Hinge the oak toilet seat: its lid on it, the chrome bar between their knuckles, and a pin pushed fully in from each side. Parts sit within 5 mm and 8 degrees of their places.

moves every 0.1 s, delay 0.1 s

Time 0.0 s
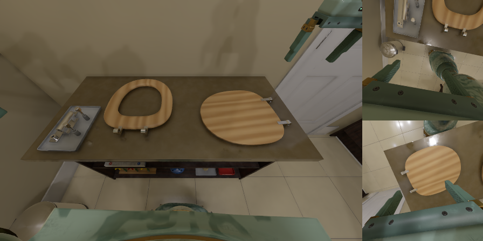C553 R594543338500600500400500503110e620513275 L399543288499600501600501497110e388480217

hold
B500498502
B499493506
B499486512
R502500499 L502499499 B498479517
B498472523
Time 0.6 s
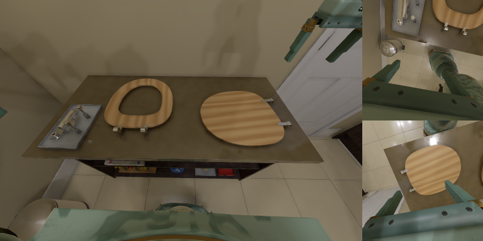C553 R594543338500600500400500503110e620513274 L400543288500600501600500497110e387480218

B498466528
B498461534
B497456538
B497452541
B497448543
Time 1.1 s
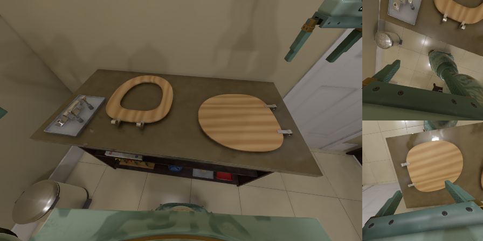C553 R594543338500600499400500503110e619513274 L400543288500600501600500497110e386480219

B497446545
B498444547
B498444548
B497444548
B497446546
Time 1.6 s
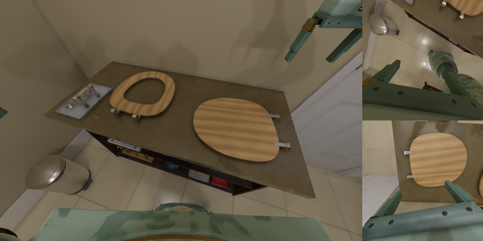C553 R594543338500600499400500503110e618513273 L400543288499600501600501497110e385480220

B497447544
B497451541
B497454538
B498459535
B498464531
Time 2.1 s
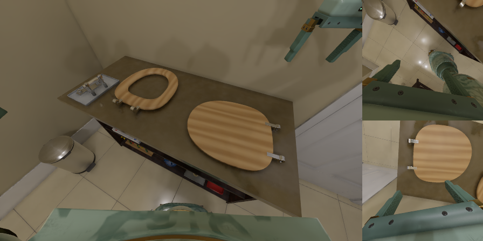C553 R594543338500600499400500503110e619513274 L400543288499600501600501497110e385480219

B498471525
B498477519
B499483514
B499490508
hold
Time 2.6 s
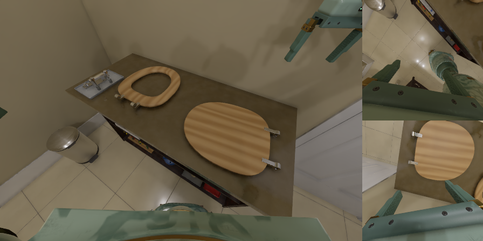C553 R594543338500600500400500503110e620513275 L400543288499600501600501497110e387480218

hold
hold
hold
hold
R501504501500494500470
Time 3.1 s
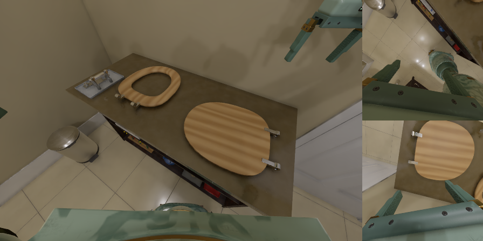C553 R594543338500600499400500503110e620513275 L400543288499600501600501497110e388480217

R501510502500488501500
R502519503499479502500
R503526505499470502500
R503530507499465503500
R503531507499464503500
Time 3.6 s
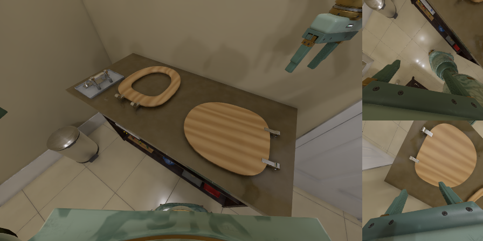C553 R595553340498600498406497466080e621516276 L400543288499600501600501497110e388480217

R504531507500463503500
R504532507500462504500
R504532506500462504500
R503532506501463504500
R503531507501463504500
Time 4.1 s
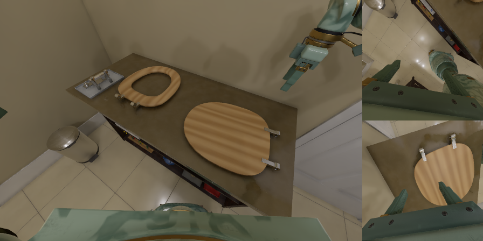C553 R597570344493600493450491414080e621523278 L400543288499600501600501497110e388480217

R503531507501463505500
R503532507502463505500
R504532507502463505500
R504532507502463505500
R504532507503465506500
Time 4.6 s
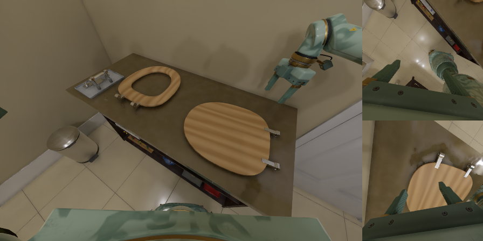C553 R598587348489599489517491402080e619530282 L400543288499600501600501497110e388480217

R505533508503469505500
R505535510502474504500
R506536511502480503500
R506535511502485502500
R505526508501491502500
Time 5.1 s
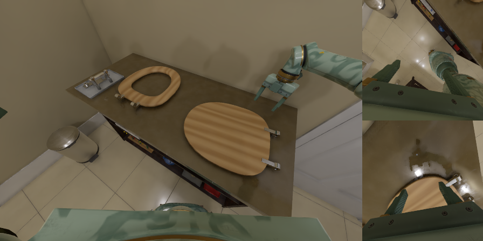C553 R601606353486598487562498422080e612539288 L400543288499600501600501497110e388480217

R503517506501495501500
R502508503501497500500
hold
hold
hold
hold
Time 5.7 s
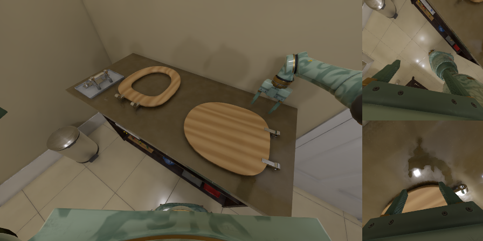C553 R602613355486598487568500427080e607544292 L400543288499600501600501497110e388480217

hold
R500498500
hold
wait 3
L499502499501499499500
L498505499501498497500
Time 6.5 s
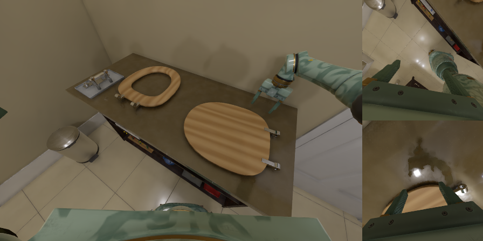C553 R602613355486598487568500427080e607543292 L400543288500600501600500497110e388480217

L497508500502498495500e486515496
L497512501503498493500e480524495
L499517501503497491500e477530495
L502521503503497489500e475535497
L507525506503498488500e473541501
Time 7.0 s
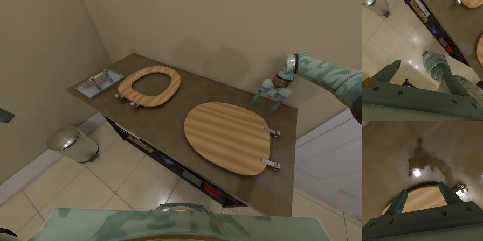C553 R602613355486598487568500427080e607543292 L399550289512599505599488501110e380490215

R500500499 L513528510503499487500e473547507
L520529513503501487500e475551514
L529529517502503487500e477553522
L538527520502506487500e481552531
L546523521502509489500e487549541
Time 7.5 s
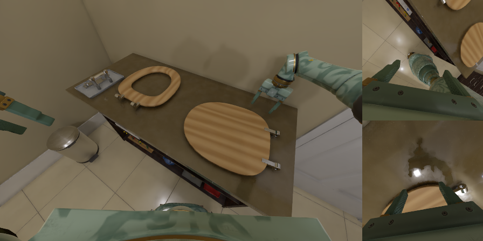C553 R602613355486598487568500427080e607543292 L409566296536593509593464499110e366515221

L555519521502511491500e492544550
L560515519503513494500
L563510516504515497500e507526561
L564506512504516499500e515516564
L563502508505517503500e521504565
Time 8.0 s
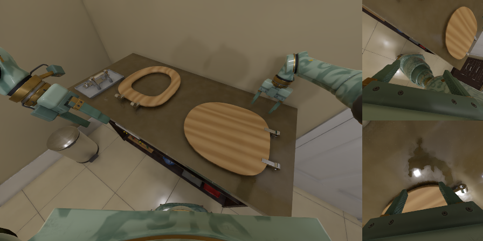C553 R602613355486598487568500427080e607543292 L440575306548587503585454476110e364537248

L558502503506517506500e527494562
L551501499507516508500e528485554
L544501496508515509500e532479548
L537502495509514510500e534473541
L529503495509512511500e532472533
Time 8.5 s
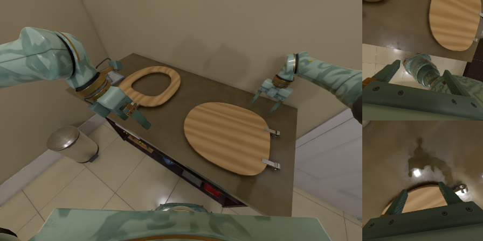C553 R602613355486598487568500427080e607543292 L468576307536593500579470446110e379533280

L522503496509510511500e533473527
L515503497508508510500e530475520
L510503498507507509500e525476514
L507502499506506508500e521480511
L504501499505504506500e515484506
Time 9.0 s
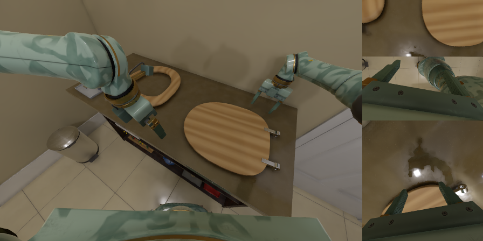C553 R602613355486598487568500427080e607543292 L478578306518598510572494431110e395518294

L502501499503502503500e510491503
hold
L500500500
L500499500500500500500
hold
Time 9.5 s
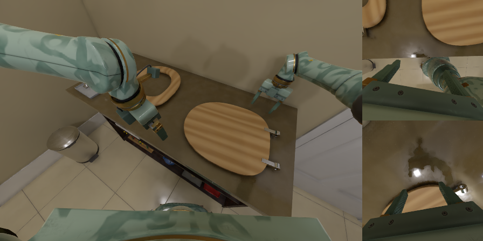C553 R602613355486598487568500427080e607543292 L479578306514598513570499429110e400514295

hold
hold
L507504498500500500470
L516510495
L530518492
L540524489
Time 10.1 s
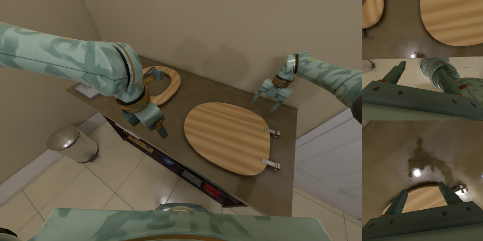C553 R602613355486598487568500427080e607543292 L482580305514598513570500429080e404514298

L545529487501500500500
L546530487
L542533488
L535535490
L527535492
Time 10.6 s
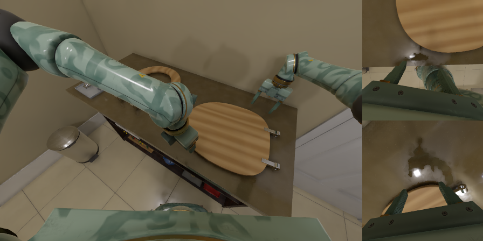C553 R602613355486598487568500427080e607543292 L505596299513598514570501429080e431521309

L521533494
L514526496
L509517497
L504508498
hold
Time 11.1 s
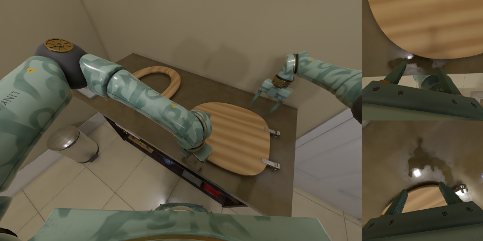C553 R602613355486598487568500427080e607543292 L515611297513598514570501429080e444532311

hold
hold
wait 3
R498504499 L501505501
R496509498 L502511503
R495515497 L503516503
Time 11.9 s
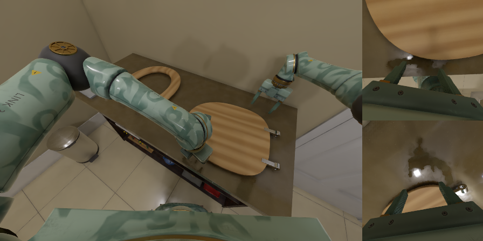C553 R602614355486598487568500427080e607544292 L516613297513598514570500429080e444534311

R495518497 L503519503500499499500
R496518497 L503517502
R497514497501500500500 L502514502
R498509498 L502510501
R499506498 L501506501
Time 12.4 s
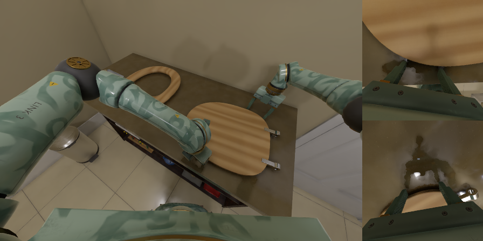C553 R600622354486598487568500427080e607548291 L517622298514598514571500429080e445541310

L500502500
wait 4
L500499499
hold
hold
hold
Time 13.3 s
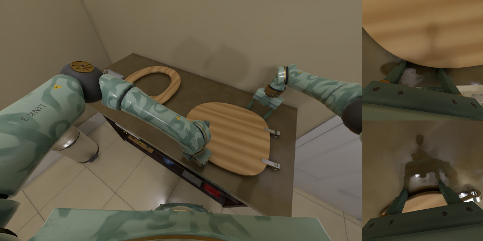C553 R600624354486598487568500427080e607549291 L517623299514598514571500429080e446542310

R499499498 L501500500
R497499497 L503500502
R495499496 L505500503
R493500496 L506499504
R491500495 L506499504
R490500494 L507499505
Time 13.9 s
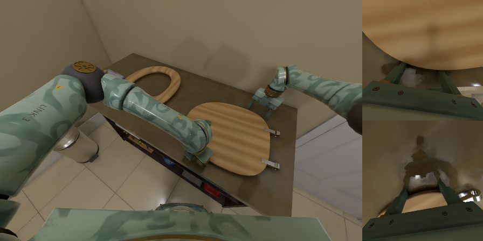C553 R599624353487599488568500426080e609549290 L519624299513598513571500429080e447542310

R489497494 L508496506502500499500
R489492494 L508490507
R488482495 L507480507
R487472494 L507470507
R487464494 L507462507
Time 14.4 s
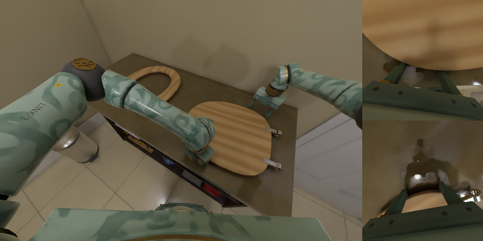C553 R599621352489599490568500426081e611546288 L519621299511599511571500429080e448540310

R488458494 L508455507
R487456494 L508453507
R487460494 L508458507
R487469494 L507466508
R487478494 L507475507
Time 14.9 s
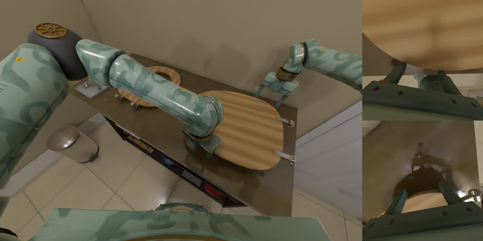C553 R599600353490599490568499426081e614536287 L519601299511599511571501429080e446525310

R487487494 L508483507
R487493494
hold
hold
R487499494
hold
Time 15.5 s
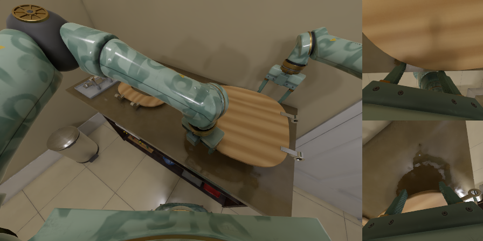C553 R599595353490599490568499426081e614533286 L519595299511599511571500429080e445520309

B500502499
B500504497
B500506496
B500507495
B501508494
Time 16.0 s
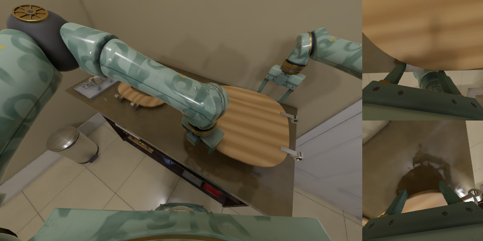C553 R599595353490599490568499426081e614533286 L519595299511599511571500429080e445520309

B501508494
B501509494
B500510493
B500510492
B500510492
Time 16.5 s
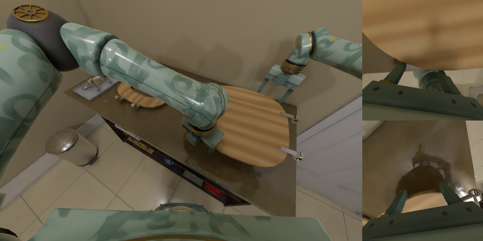C553 R599595353490599490568499426081e614533286 L519595299511599511571500429080e445520309

R487498494 B501510493
B501510493
B501510493
B500509494
B500507495
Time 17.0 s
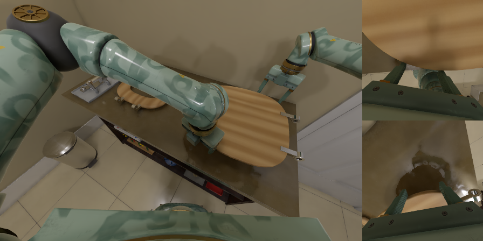C553 R599595353490599490568499426081e614533286 L519595299511599511571500429080e446520309

B500506495
B500505496
B500504497
hold
B500502499
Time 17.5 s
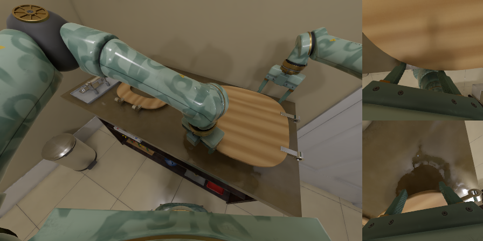C553 R599595353490599490568499426081e614533286 L519595299511599511571500429080e446520309

B501505497
B501511492
B501518487
B501525482
B502531477
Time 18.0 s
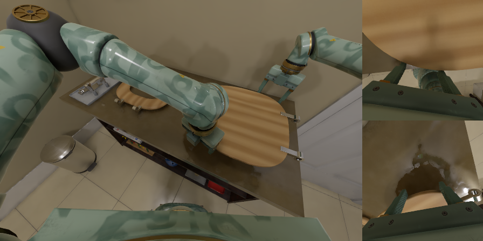C553 R599595353490599490568499426081e614533286 L519595299510599511571501429080e445520309

B503537473
B503543469
B504549465
B504553462
B505558458
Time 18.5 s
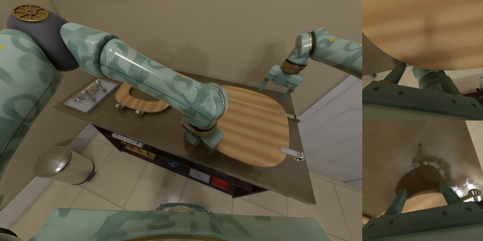C553 R599595353490599490568499426081e614533286 L519595299510599511571501429080e445520309

B505562455
B506565453
B506567451
B507570449
B507571448
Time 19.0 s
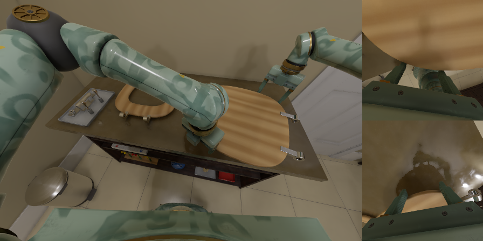C553 R599595353490599490568499426081e614533287 L519595299510599511571501429080e445520309

B507573447
B507573447
B507574446
B506572447
L508495507 B506570449
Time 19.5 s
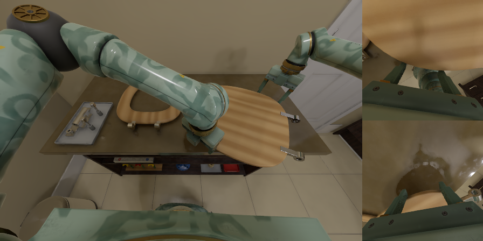C553 R599595353490599490568499426081e614533287 L519595299511599511571501429080e446520309

B506568451
B506566452
B506562455
B505558458
B504555461
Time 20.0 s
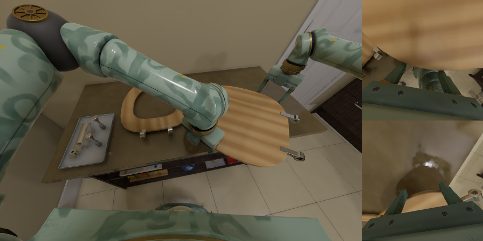C553 R600595353490599490568499426081e614533287 L519595299511599511571500429080e446520309

B504550464
B504545467
B503538472
B502532477
B501526481
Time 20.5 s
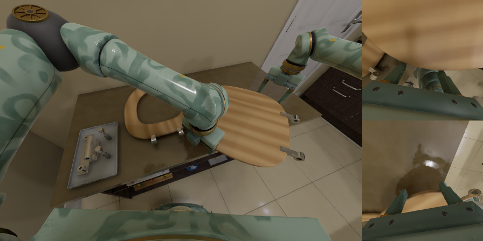C553 R600595353490599490568499426081e614533286 L519595299511599511571500429080e446520309

B501520485
B501514490
hold
hold
hold
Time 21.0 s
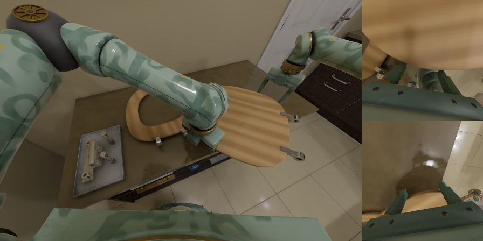C553 R600595353490599490568499426081e614533286 L519595299511599511571500429080e446520309

hold
hold
hold
hold
R483498494497501505500 L502495510503501496500
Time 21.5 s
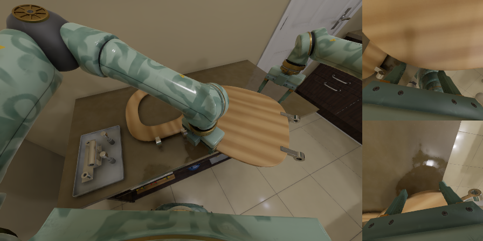C553 R599595353490599490568499426081e614533286 L519595299511599511571500429080e446520309

R478498495497502505500 L495495514503502496500
R471498496498504505500 L485495520503504496500
R465498496498506505500 L476495526504506496500
R459498496498508505500 L468495530503508496500
R454497497498509505500 L463495534503509496500
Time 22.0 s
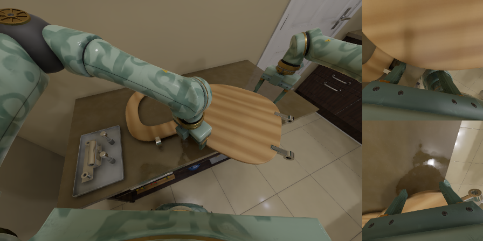C553 R594595353489599490563499422082e613534287 L510595305511599511566500425081e434522309

R451497497498509505500 L461495535503509496500
R450497497498509506500 L462495535503510496500
R450497496498510506500 L463495534503510496500
R449497496498510506500 L464495534503510496500
R448496497498510506500 L465495534503510496500
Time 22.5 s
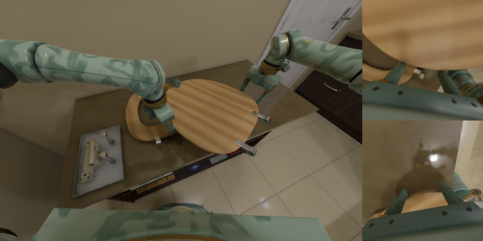C553 R577595354487599493548500412082e610535290 L485595321513599508552500414082e408527303

R448496496498510506500 L466495533503510496500
R447496496498510505500 L467494533503510496500
R446497496498510505500 L468495532502510496500
R445497496498510506500 L469495532502511496500
R446496497499510506500 L471495532502511496500
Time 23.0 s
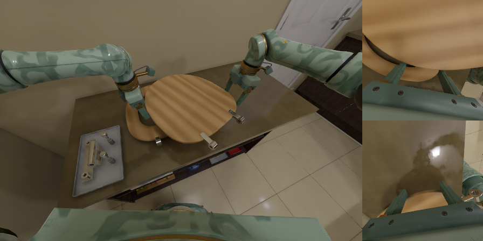C553 R557596355486599496531500405082e603537295 L461595339514599505536500407081e394532295

R445496497499510506500 L473496531503511496500
R445497497499510505500 L474497530503511495500
R445500497499509505500 L476500529502511495500
R447503498500509506500 L478504528502511495500
R451510498500508506500 L483511525502510495500
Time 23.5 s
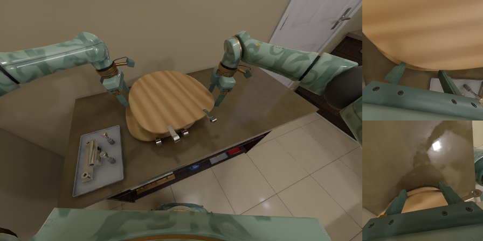C553 R536597355485599498514500401082e592539301 L438595356514599503519500402082e392536293

R455515498500508505500 L489515521502509495500
R462517498500506505500 L496517516501508496500
R470515499500504505500 L503516510501506495500
R478510499 L510511505
R482505498501502506500 L514506501501504495500
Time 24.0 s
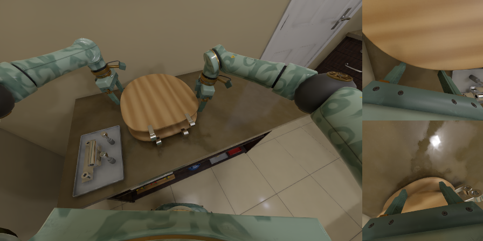C553 R522607355485599499503500400082e581546303 L424605366514599501508500400082e397542296

R485500498 L517501499
R486496499501501505500 L518498498501503495500
hold
hold
R486495498
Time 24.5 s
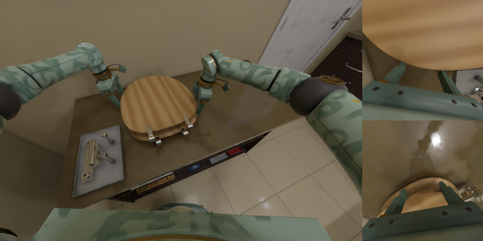C553 R521609355484599500502500400082e580547303 L423608367514599501508500400082e398544297

hold
hold
hold
R487494498 L518497498501503494500
R488494497501501504500 L519497497
R488495495502502504500 L520499496502504494500
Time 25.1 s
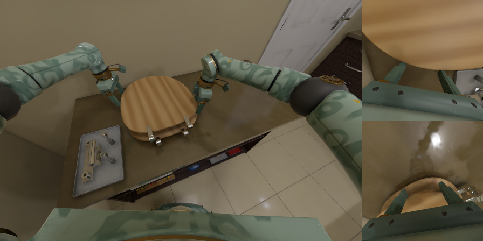C553 R521609354484599500502500400082e581547303 L424608367514599501507500400082e398544297

R489497494502502504500 L521501496502504493500
R488501495 L521504496
R488505497 L519507497
R487508498 L519510498
R487509499 L518510498
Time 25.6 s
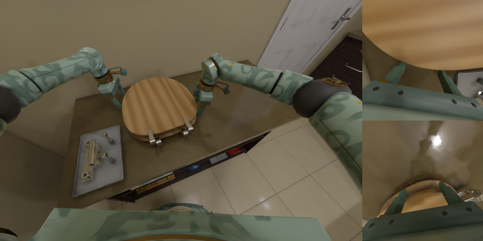C553 R522612353485599501501501400082e583549303 L425611366516599503507502400082e397546296

R486507498 L518508498
R486504499 L518505498
R486501499 L518502498
R486499499 L518500498
hold
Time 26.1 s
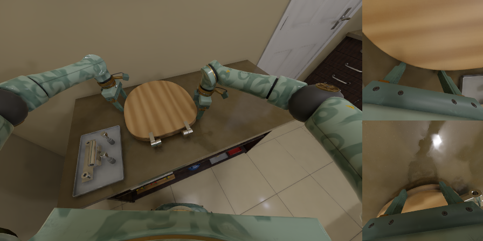C553 R522617353485599501501501400082e582552302 L425617367516599503506502400082e398549296

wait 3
R486498499501501504500
hold
hold
R488498499 L516498498
R490498498 L514498499
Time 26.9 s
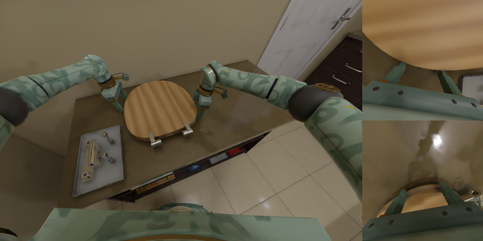C553 R522617353486599501501502400082e582552302 L425617367516599503506502400082e398549296

R494498498 L511498499
R498496498 L506497500
R503492498 L500493501
R508486498 L494487501
R510476498 L490476500501502499500
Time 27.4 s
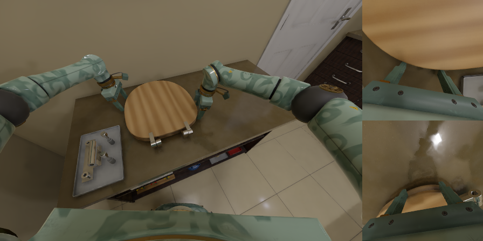C553 R523616352483599502500502400080e584552301 L425616367519598502505501400080e398549296

R509467498500500502500 L491468500501503499500e492482497
R511463498500500502500 L494463498502507499500
R516467497500500503464 L496465493502512500468
R524476495499500505500 L499473486504520500500
R531485495499500507500 L501482480505528499500
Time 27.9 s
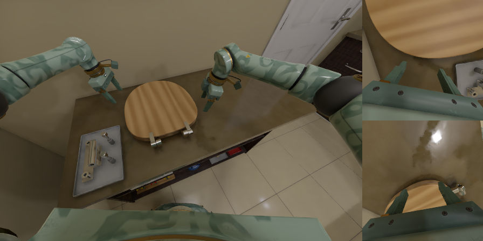C553 R529600351479598503500503400063e593544300 L421600366521598503494505400078e393542294

R535491494500500508500 L503487477506533499500
R538493493500501509500 L503490475507535499500
R539494493500501509500 L503491474508536499500
R538494494499500509500 L503491474508536499500
R538494494499500508500 L503491475508536499500
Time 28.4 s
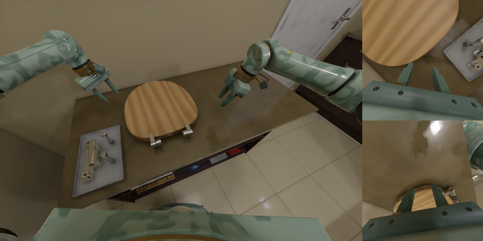C553 R548595348465594503499502400044e611545289 L422593355523597502439517422048e384541285

R538494494500500508500 L502492475507535499500
R538494493500500508500 L501494474507532499500e487499483
R538493493500500509500 L500498472507529499500e485498479
R534494494499501508500 L498504470505521499500
R528495495499500506500 L496509469503514499500
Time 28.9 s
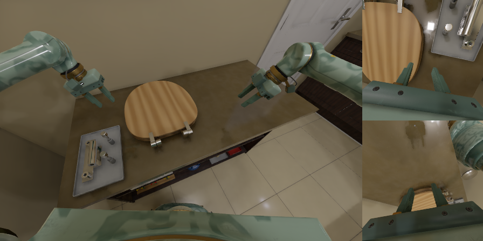C553 R568591345450587502499502400044e623545277 L423590341525597502406525475048e376542276

R519496497500500504500 L495509476501508499500
R511498498500500502500 L496507483500504500500
L498504492
L500501497
hold
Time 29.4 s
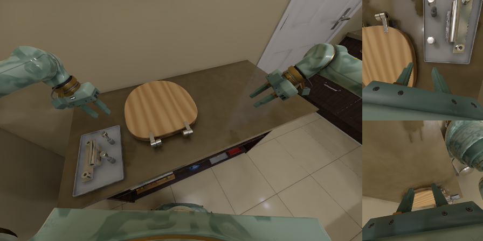C553 R577590344444583502498501400044e626545273 L421594330526597501404526490048e371542267

hold
B500500501
B496496511
B490490528
B484483545
L500498498 B480478556
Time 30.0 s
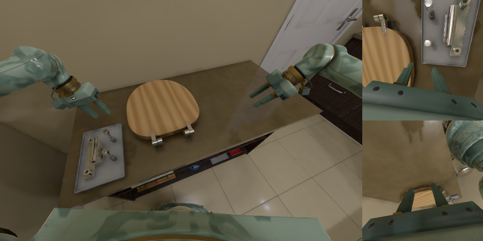C553 R577590344445583501498500400044e626545272 L421594330526597500404526490048e371542266

B479477559
B480479554
B485484542
B491491524
hold
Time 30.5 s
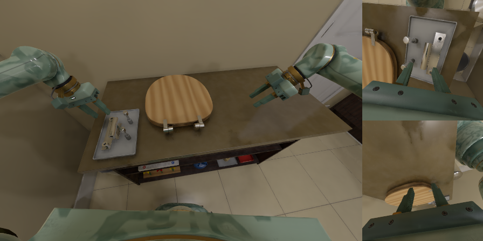C553 R577590344445583502498501400044e626545273 L421594330526597501404526490048e371542267

hold
hold
hold
hold
L502506500500500500492
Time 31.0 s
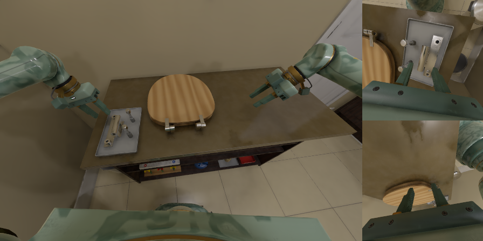C553 R577590344445583502498501400044e626545273 L421594330526597501404526490048e371542267

L503515501501499500500
L505523501
L507528501501499499500
L507531502501499499500
L507530502
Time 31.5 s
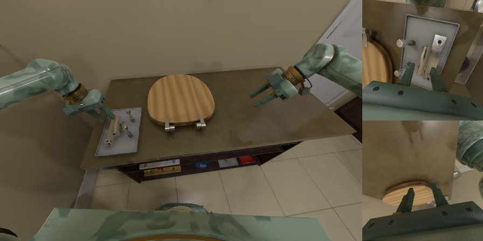C553 R577590344445583502498501400044e626545273 L423603331526596502404526489040e372546268

L507525501501500500500
L505520500
L503513499
L502507499
L501503500
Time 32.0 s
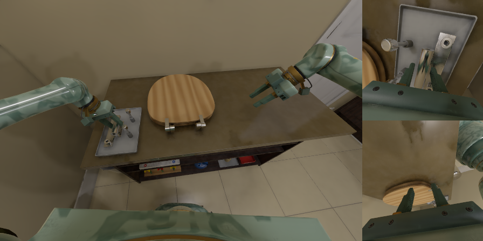C553 R577590344445583502498501400044e626545273 L426616331526596503404527489040e374551269

hold
hold
L500499499500500500460
hold
hold
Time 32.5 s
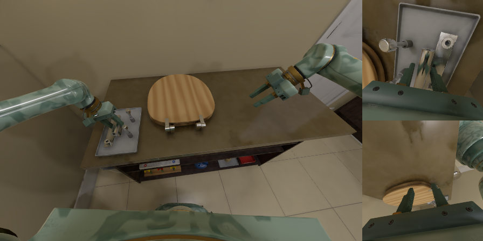C553 R577590344445583502498501400044e626545273 L426617331527596503404527489029e374551270

hold
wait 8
L500492500
L500484500
L500471500
L501459499
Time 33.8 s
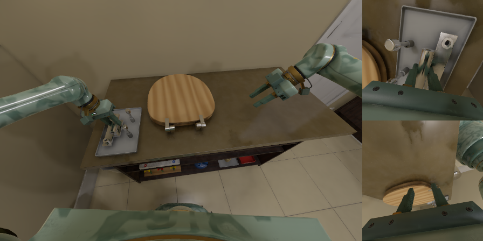C553 R577590344445583502498501400044e626545272 L427613331527596503404527489025e374550269

L506453499500498501500
L513455498500494501500
L526463497499486502500
L538473495498478503500e510488519
L549485493498470503500e516489527
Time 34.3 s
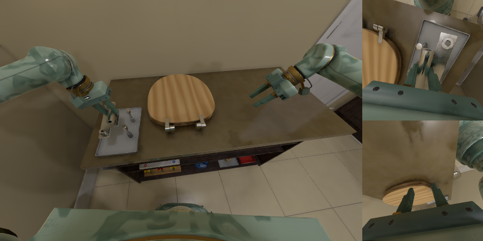C553 R577590344445583502498501400044e626545273 L435592330524597506407524474025e374543271

L554493492498464503500
L555497492499461503500
L555498492500460502500
L556499491501461501500
L556500490501463500500
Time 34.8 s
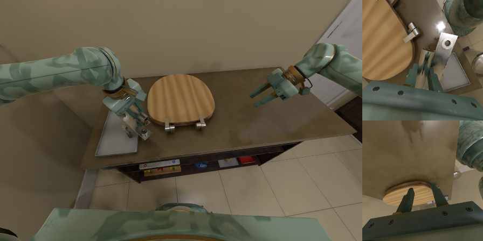C553 R577590344445583502498501400044e626545272 L463590326511598516443520420025e387538289

L557502489501467500500
L558505488502470499500
L558508487503473499500
L556510487503476499500
L546515490502480498500
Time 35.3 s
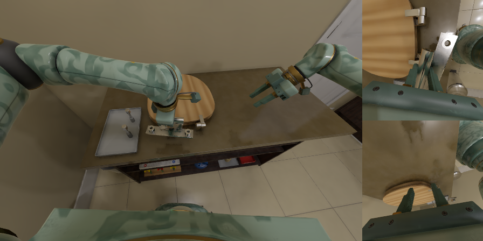C553 R577590344445583502498501400044e626545272 L494593321500597524495524403025e419530307

L534522493502485498500
L519529497501491499500
L508532501
L501531503499499499500
L498527503
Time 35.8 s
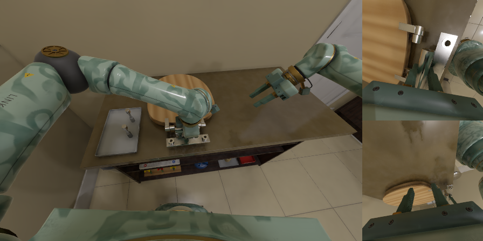C553 R577590344445583502498501400044e626545272 L507608319496596527513527405025e440535311

L498519502
L499511501
L499505501
hold
hold
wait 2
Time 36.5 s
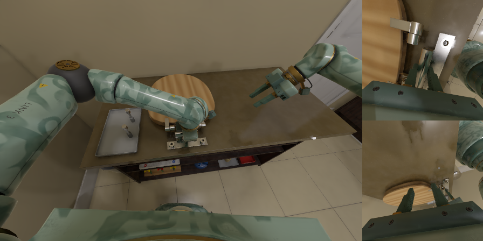C553 R577590344445583502498501400044e626545273 L507615320497596526514526405025e440542311

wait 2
L499500501
L499498502
L499497505
L499496507
L498497511
L498498513
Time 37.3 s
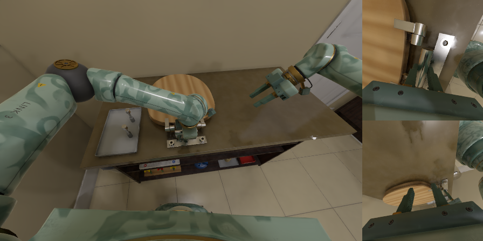C553 R577590344445583502498501400044e626545272 L507614323497597526514526404025e439542310

L497498515
L498500513
L499500508
L500501504
L500502502
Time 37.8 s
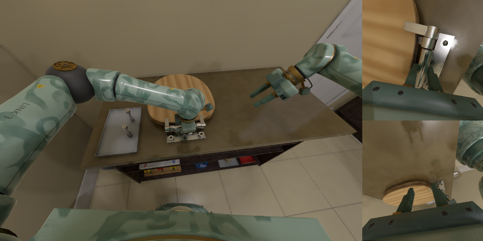C553 R577590344445583502498501400044e626545273 L506614328497597526514526404025e438543311

L500503501
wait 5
L500499500
hold
hold
hold
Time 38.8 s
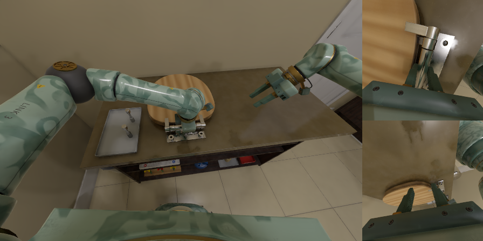C553 R577590344445583502498501400044e626545272 L506614329497597526514526404025e438543310

L500498499
hold
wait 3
L500501500500500500510
L499503500500500500504
L499504500
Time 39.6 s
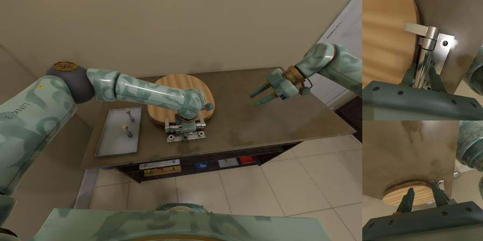C553 R577590344445583502498501400044e626545273 L506615329497597526514526404033e438543310

hold
R496500500 L500499498
R488499500500501500500 L500496497
R476500502500502500500 L500493497
R464500504500503500500 L500489497
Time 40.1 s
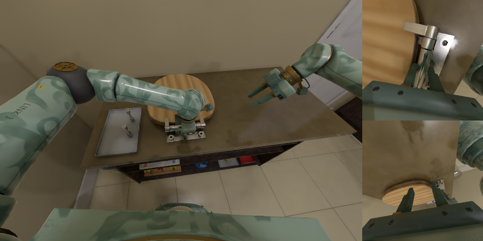C553 R574590344445583502497501400044e625545273 L506615328497597526514526404029e438543310

R454501504500504500500 L500484496
R450500504500504500500 L500480494
R449500504500504500500 L499476494
R449500505500504500500 L498474494500499500500
R448501505500504500500 L494473495501497498500
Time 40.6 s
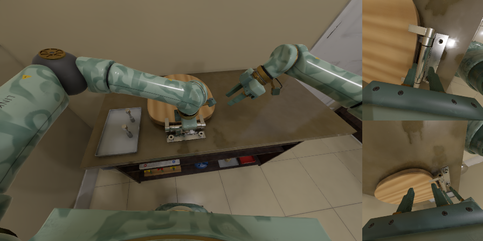C553 R549590346445584505490500400044e618548281 L506605326497597526514526405029e437536311

R448501504500505500500 L488474498501495496500
R448501504500505500500 L482479500502491494500
R448501504500504500500 L476486501503486491500
R449500505501504500500 L471492501504483487515
R449500505501504500500 L468495502504481485500
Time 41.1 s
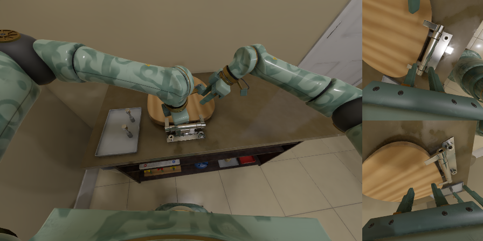C553 R521592349446584509482500402044e604551292 L497594325504595530533527410029e426528309

R449500505500504500500 L466497502504481485500
R448501504500505500500 L466497502503481484500
R450501504500505500500 L467497502502481483500
R452502504500504500500 L467497502502481483500
R456503504501503500500 L469499502501482484500
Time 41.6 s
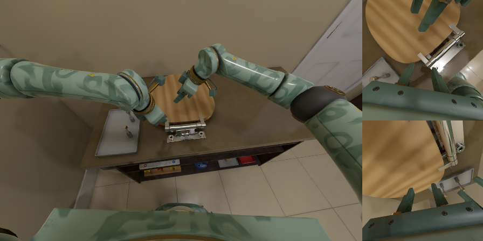C553 R494592352448584513474499403044e584552302 L479592327520589540569516430044e400533299

R461505504501503500500 L473502503500485486500
R469505504 L479504504500489489500
R479504502 L487504504501493493500
R489502501 L494503502500496496500
L498501500
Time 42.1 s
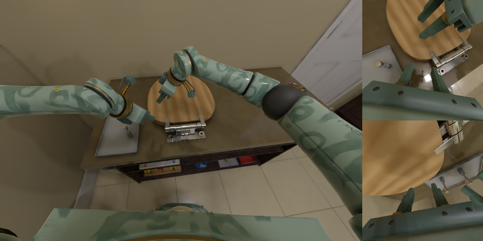C553 R477595354448584515471500404044e566553305 L468594329528584547585501447044e383539285

R500500500500501501500
hold
R500499499500500500500
B499502505
B495507519
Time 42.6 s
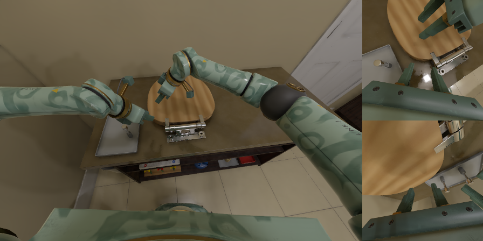C553 R476595354448584516471500404044e565553305 L467594329528584546585500447044e382539284

B491513537
B488517549
B488517549
B490513538
B495507520
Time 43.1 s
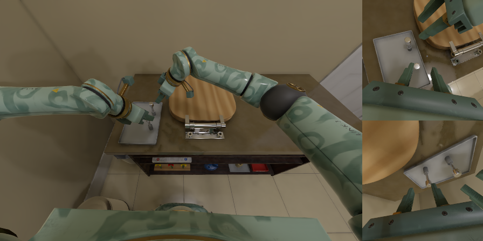C553 R477595354448584516471500404044e568553304 L467594329529584546585500447044e385539287

hold
R503500501
hold
hold
R498503499 L501504502
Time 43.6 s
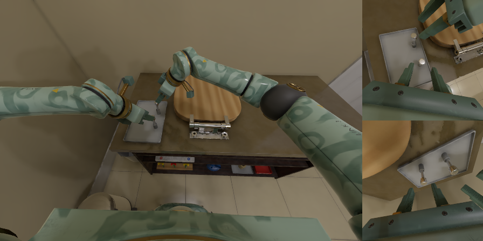C553 R477595354448584516471500404044e565553305 L467594329528584546585500447044e382539284

R497508501500500500490 L504509506500500500490
R494514502 L506514510
R491516502500499501500 L507516511501500500500
R490516502 L507517509
R491514502 L506514508
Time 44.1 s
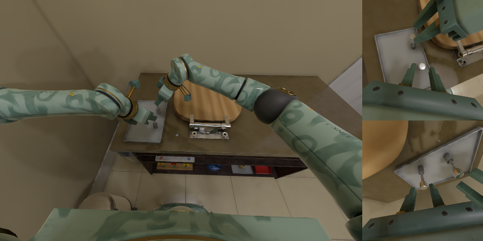C553 R474601355447584515471499404034e562556304 L470601333528584547585501447034e385543287

R494510501 L504509505
R497505500 L502505503
R499502500
L500500500
hold
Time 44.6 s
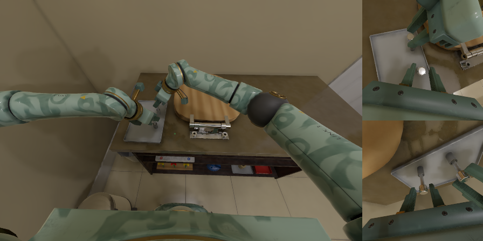C553 R471605356447584515471499404034e558558303 L471604336528584547585501447034e388546289

R500499499500500500466 L500500499500500500466
hold
L500499500
hold
hold
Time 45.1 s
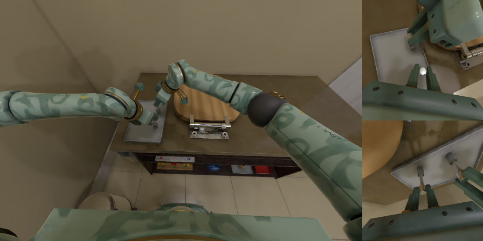C553 R471605355447584515471499404019e558558303 L471605336528584547585501447019e388546289

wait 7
R500495500 L500495499
R500490500 L500490499
R501483500 L500483499
R503477499501500500500 L500478499500499500500
R510474499503497500500 L500475497499498498500
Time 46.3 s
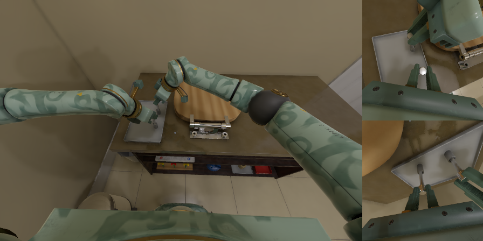C553 R471601355447584515471499404019e558556304 L471601336528584547585501447019e387544289

R519475499504493500500 L499476496497496496500
R529477499507488500500 L499478495495494493500
R536482497510483499500 L500483494493491491500
R539489495515478499500 L502490495491488488500
R540496492518473500500 L504496496489485486500
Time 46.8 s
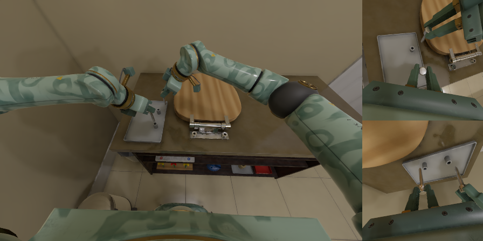C553 R483589355445582516488510401019e572551305 L471589333532584544589489456019e385538287

R540501490520470500500 L505501497486483484500
R540503490522468499500 L506503498485483483500
R540504489523468499500 L506504499485483482500
R540505489524468500500 L506504499485482483500
R540504489524468500500 L506504498483482484500e498503497
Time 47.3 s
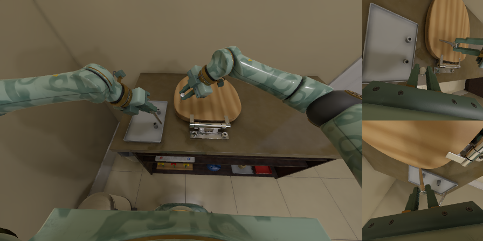C553 R504589350438577514539546420019e595553297 L473590332546582534589455491019e382541284

R540505489525469500500 L506504498482483485500
R540504489526470500500 L506504498481484485500
R540504489527471500500 L506504498481484486500
R540505489527471500500 L506504498481484486500
R540505489527470501500 L507504498480484487500
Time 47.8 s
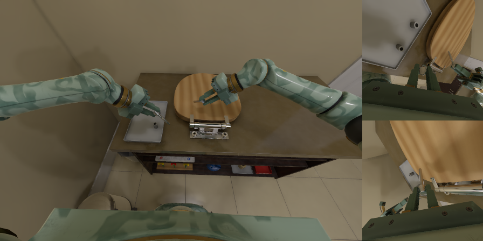C553 R526592345430570511568571481019e613555284 L477592332559577524568436536019e382544283

R541506488528471501500 L507506499479485487500
R543507487529472501500 L508507500478485488500
R544509485529472501500 L508509500478486489500
R544510485529473502500 L509511501478486489500
R545511485530474502500 L509512501477487490500
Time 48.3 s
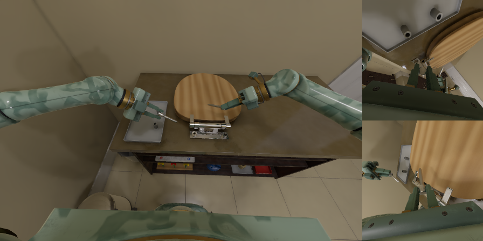C553 R548596338423564507557563552019e625557270 L481596332571569513538447576019e383548283

R545511484531474502500 L509511501476487491500
R545511484532475502500 L509510501475488491500
R543512485531476502500 L508512500475489492500
R536516487526479502500 L508516501479490493500
R526520490520484502500 L508520501484492495500
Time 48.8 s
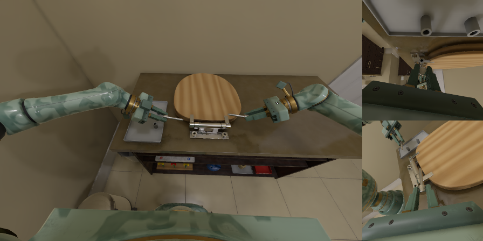C553 R572602330417556505520522596019e631557258 L486603332580559501511483598019e387555286

R513524494513490501500 L507524500491496497500
R503525497507495500500 L506525499496498499500
R498520499 L503519499
R498513499 L501512499
R499506499 L500505499
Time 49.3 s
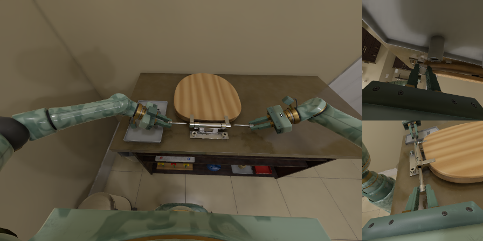C553 R579613327415553503504501600019e630561257 L489615333583555498502499600019e392563287

hold
hold
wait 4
R498499500500499500500 L502499500499500499500
R496499500 L503499500
R494499501500498500500 L506500500499501499500
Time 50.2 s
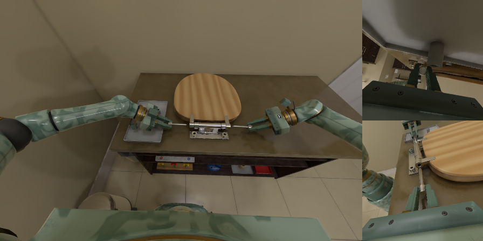C553 R578615327415553502503501600019e629562258 L489616333584555498502500600019e392564287

R492499501 L508500499
R490499501500499500500 L510500499
R488499500 L512499499
R486499500 L514499499e508498508
R485499501 L515499499
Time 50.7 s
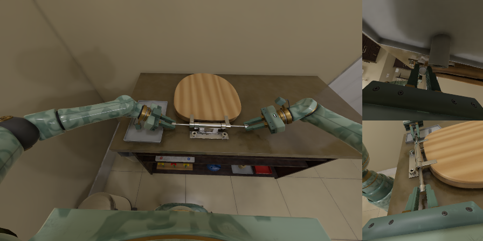C553 R574615328416554501501501600019e628563259 L494616332584554497503500600019e396565289

R484499501 L515499500
R483499501 L516500499
R482500501 L516499499
R482500500 L516499499
R485499500 L515499499
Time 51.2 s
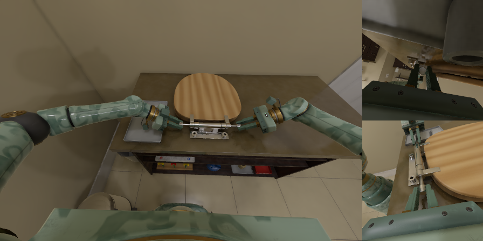C553 R565615328416554501501501600018e627565260 L503616332584554497503501600019e401564293

R487499500 L513499499
R489499500 L511499499
R491500500 L508499499
R494500500 L505499499
R496500500 L504499500
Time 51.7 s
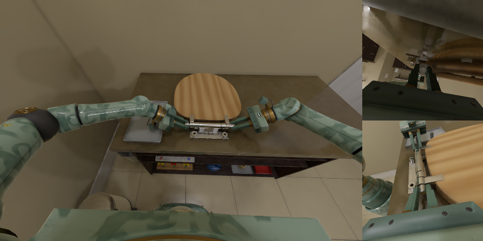C553 R558615329416554501501501600018e626566261 L509616332584554497503500600019e405565296

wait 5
R497500500
R498500500 L502500499
L501500499
R498500500500500501515 L501500499500500499515
hold
hold
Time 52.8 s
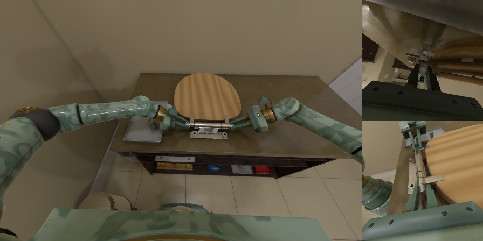C553 R558615329415553501501501600020e626566262 L510616332584554497503500600020e406565296

L500499500
hold
hold
R500499499
R502498499 L497498500
R506495500 L494495500
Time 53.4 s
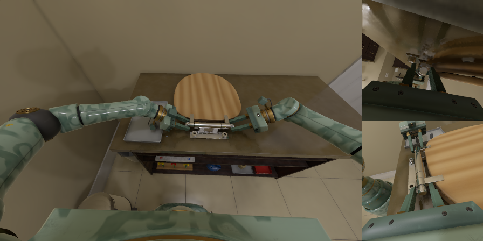C553 R558615329415553501501501600033e626566262 L510616332584554497503500600034e406565296

R513488500 L487489500
R519481499 L481481500
R522472499 L477472500
R523464499 L477465500
R518460499 L483460500499500500500
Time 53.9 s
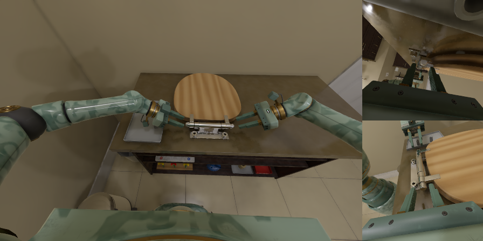C553 R566607329415553501502501600033e629562259 L502608332584554497503500600034e399560294

R511460499 L489460500
R506468500 L494468500e493479500
R503479500 L496479500
R501489500 L499490500
L500497499
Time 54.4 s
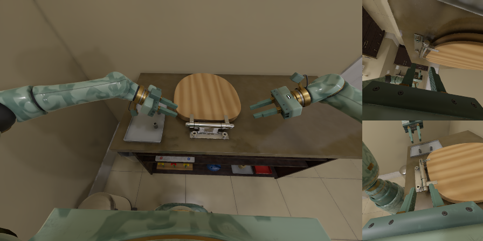C553 R572590329415553501501501600033e632554257 L496590333584554497503501600034e392549292

hold
hold
hold
hold
hold
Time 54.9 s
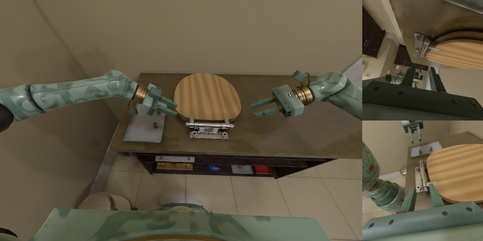C553 R572589329415553501501501600033e632554257 L496590332584554497503501600034e392549292

hold
hold
hold
hold
hold
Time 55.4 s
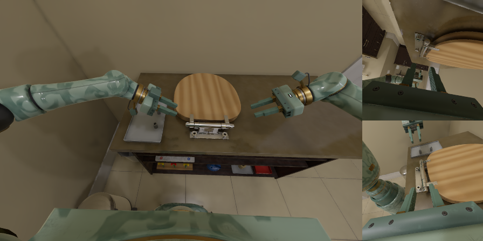C553 R572589329415553501501501600033e632554257 L496590332584554497503501600034e392549292

done
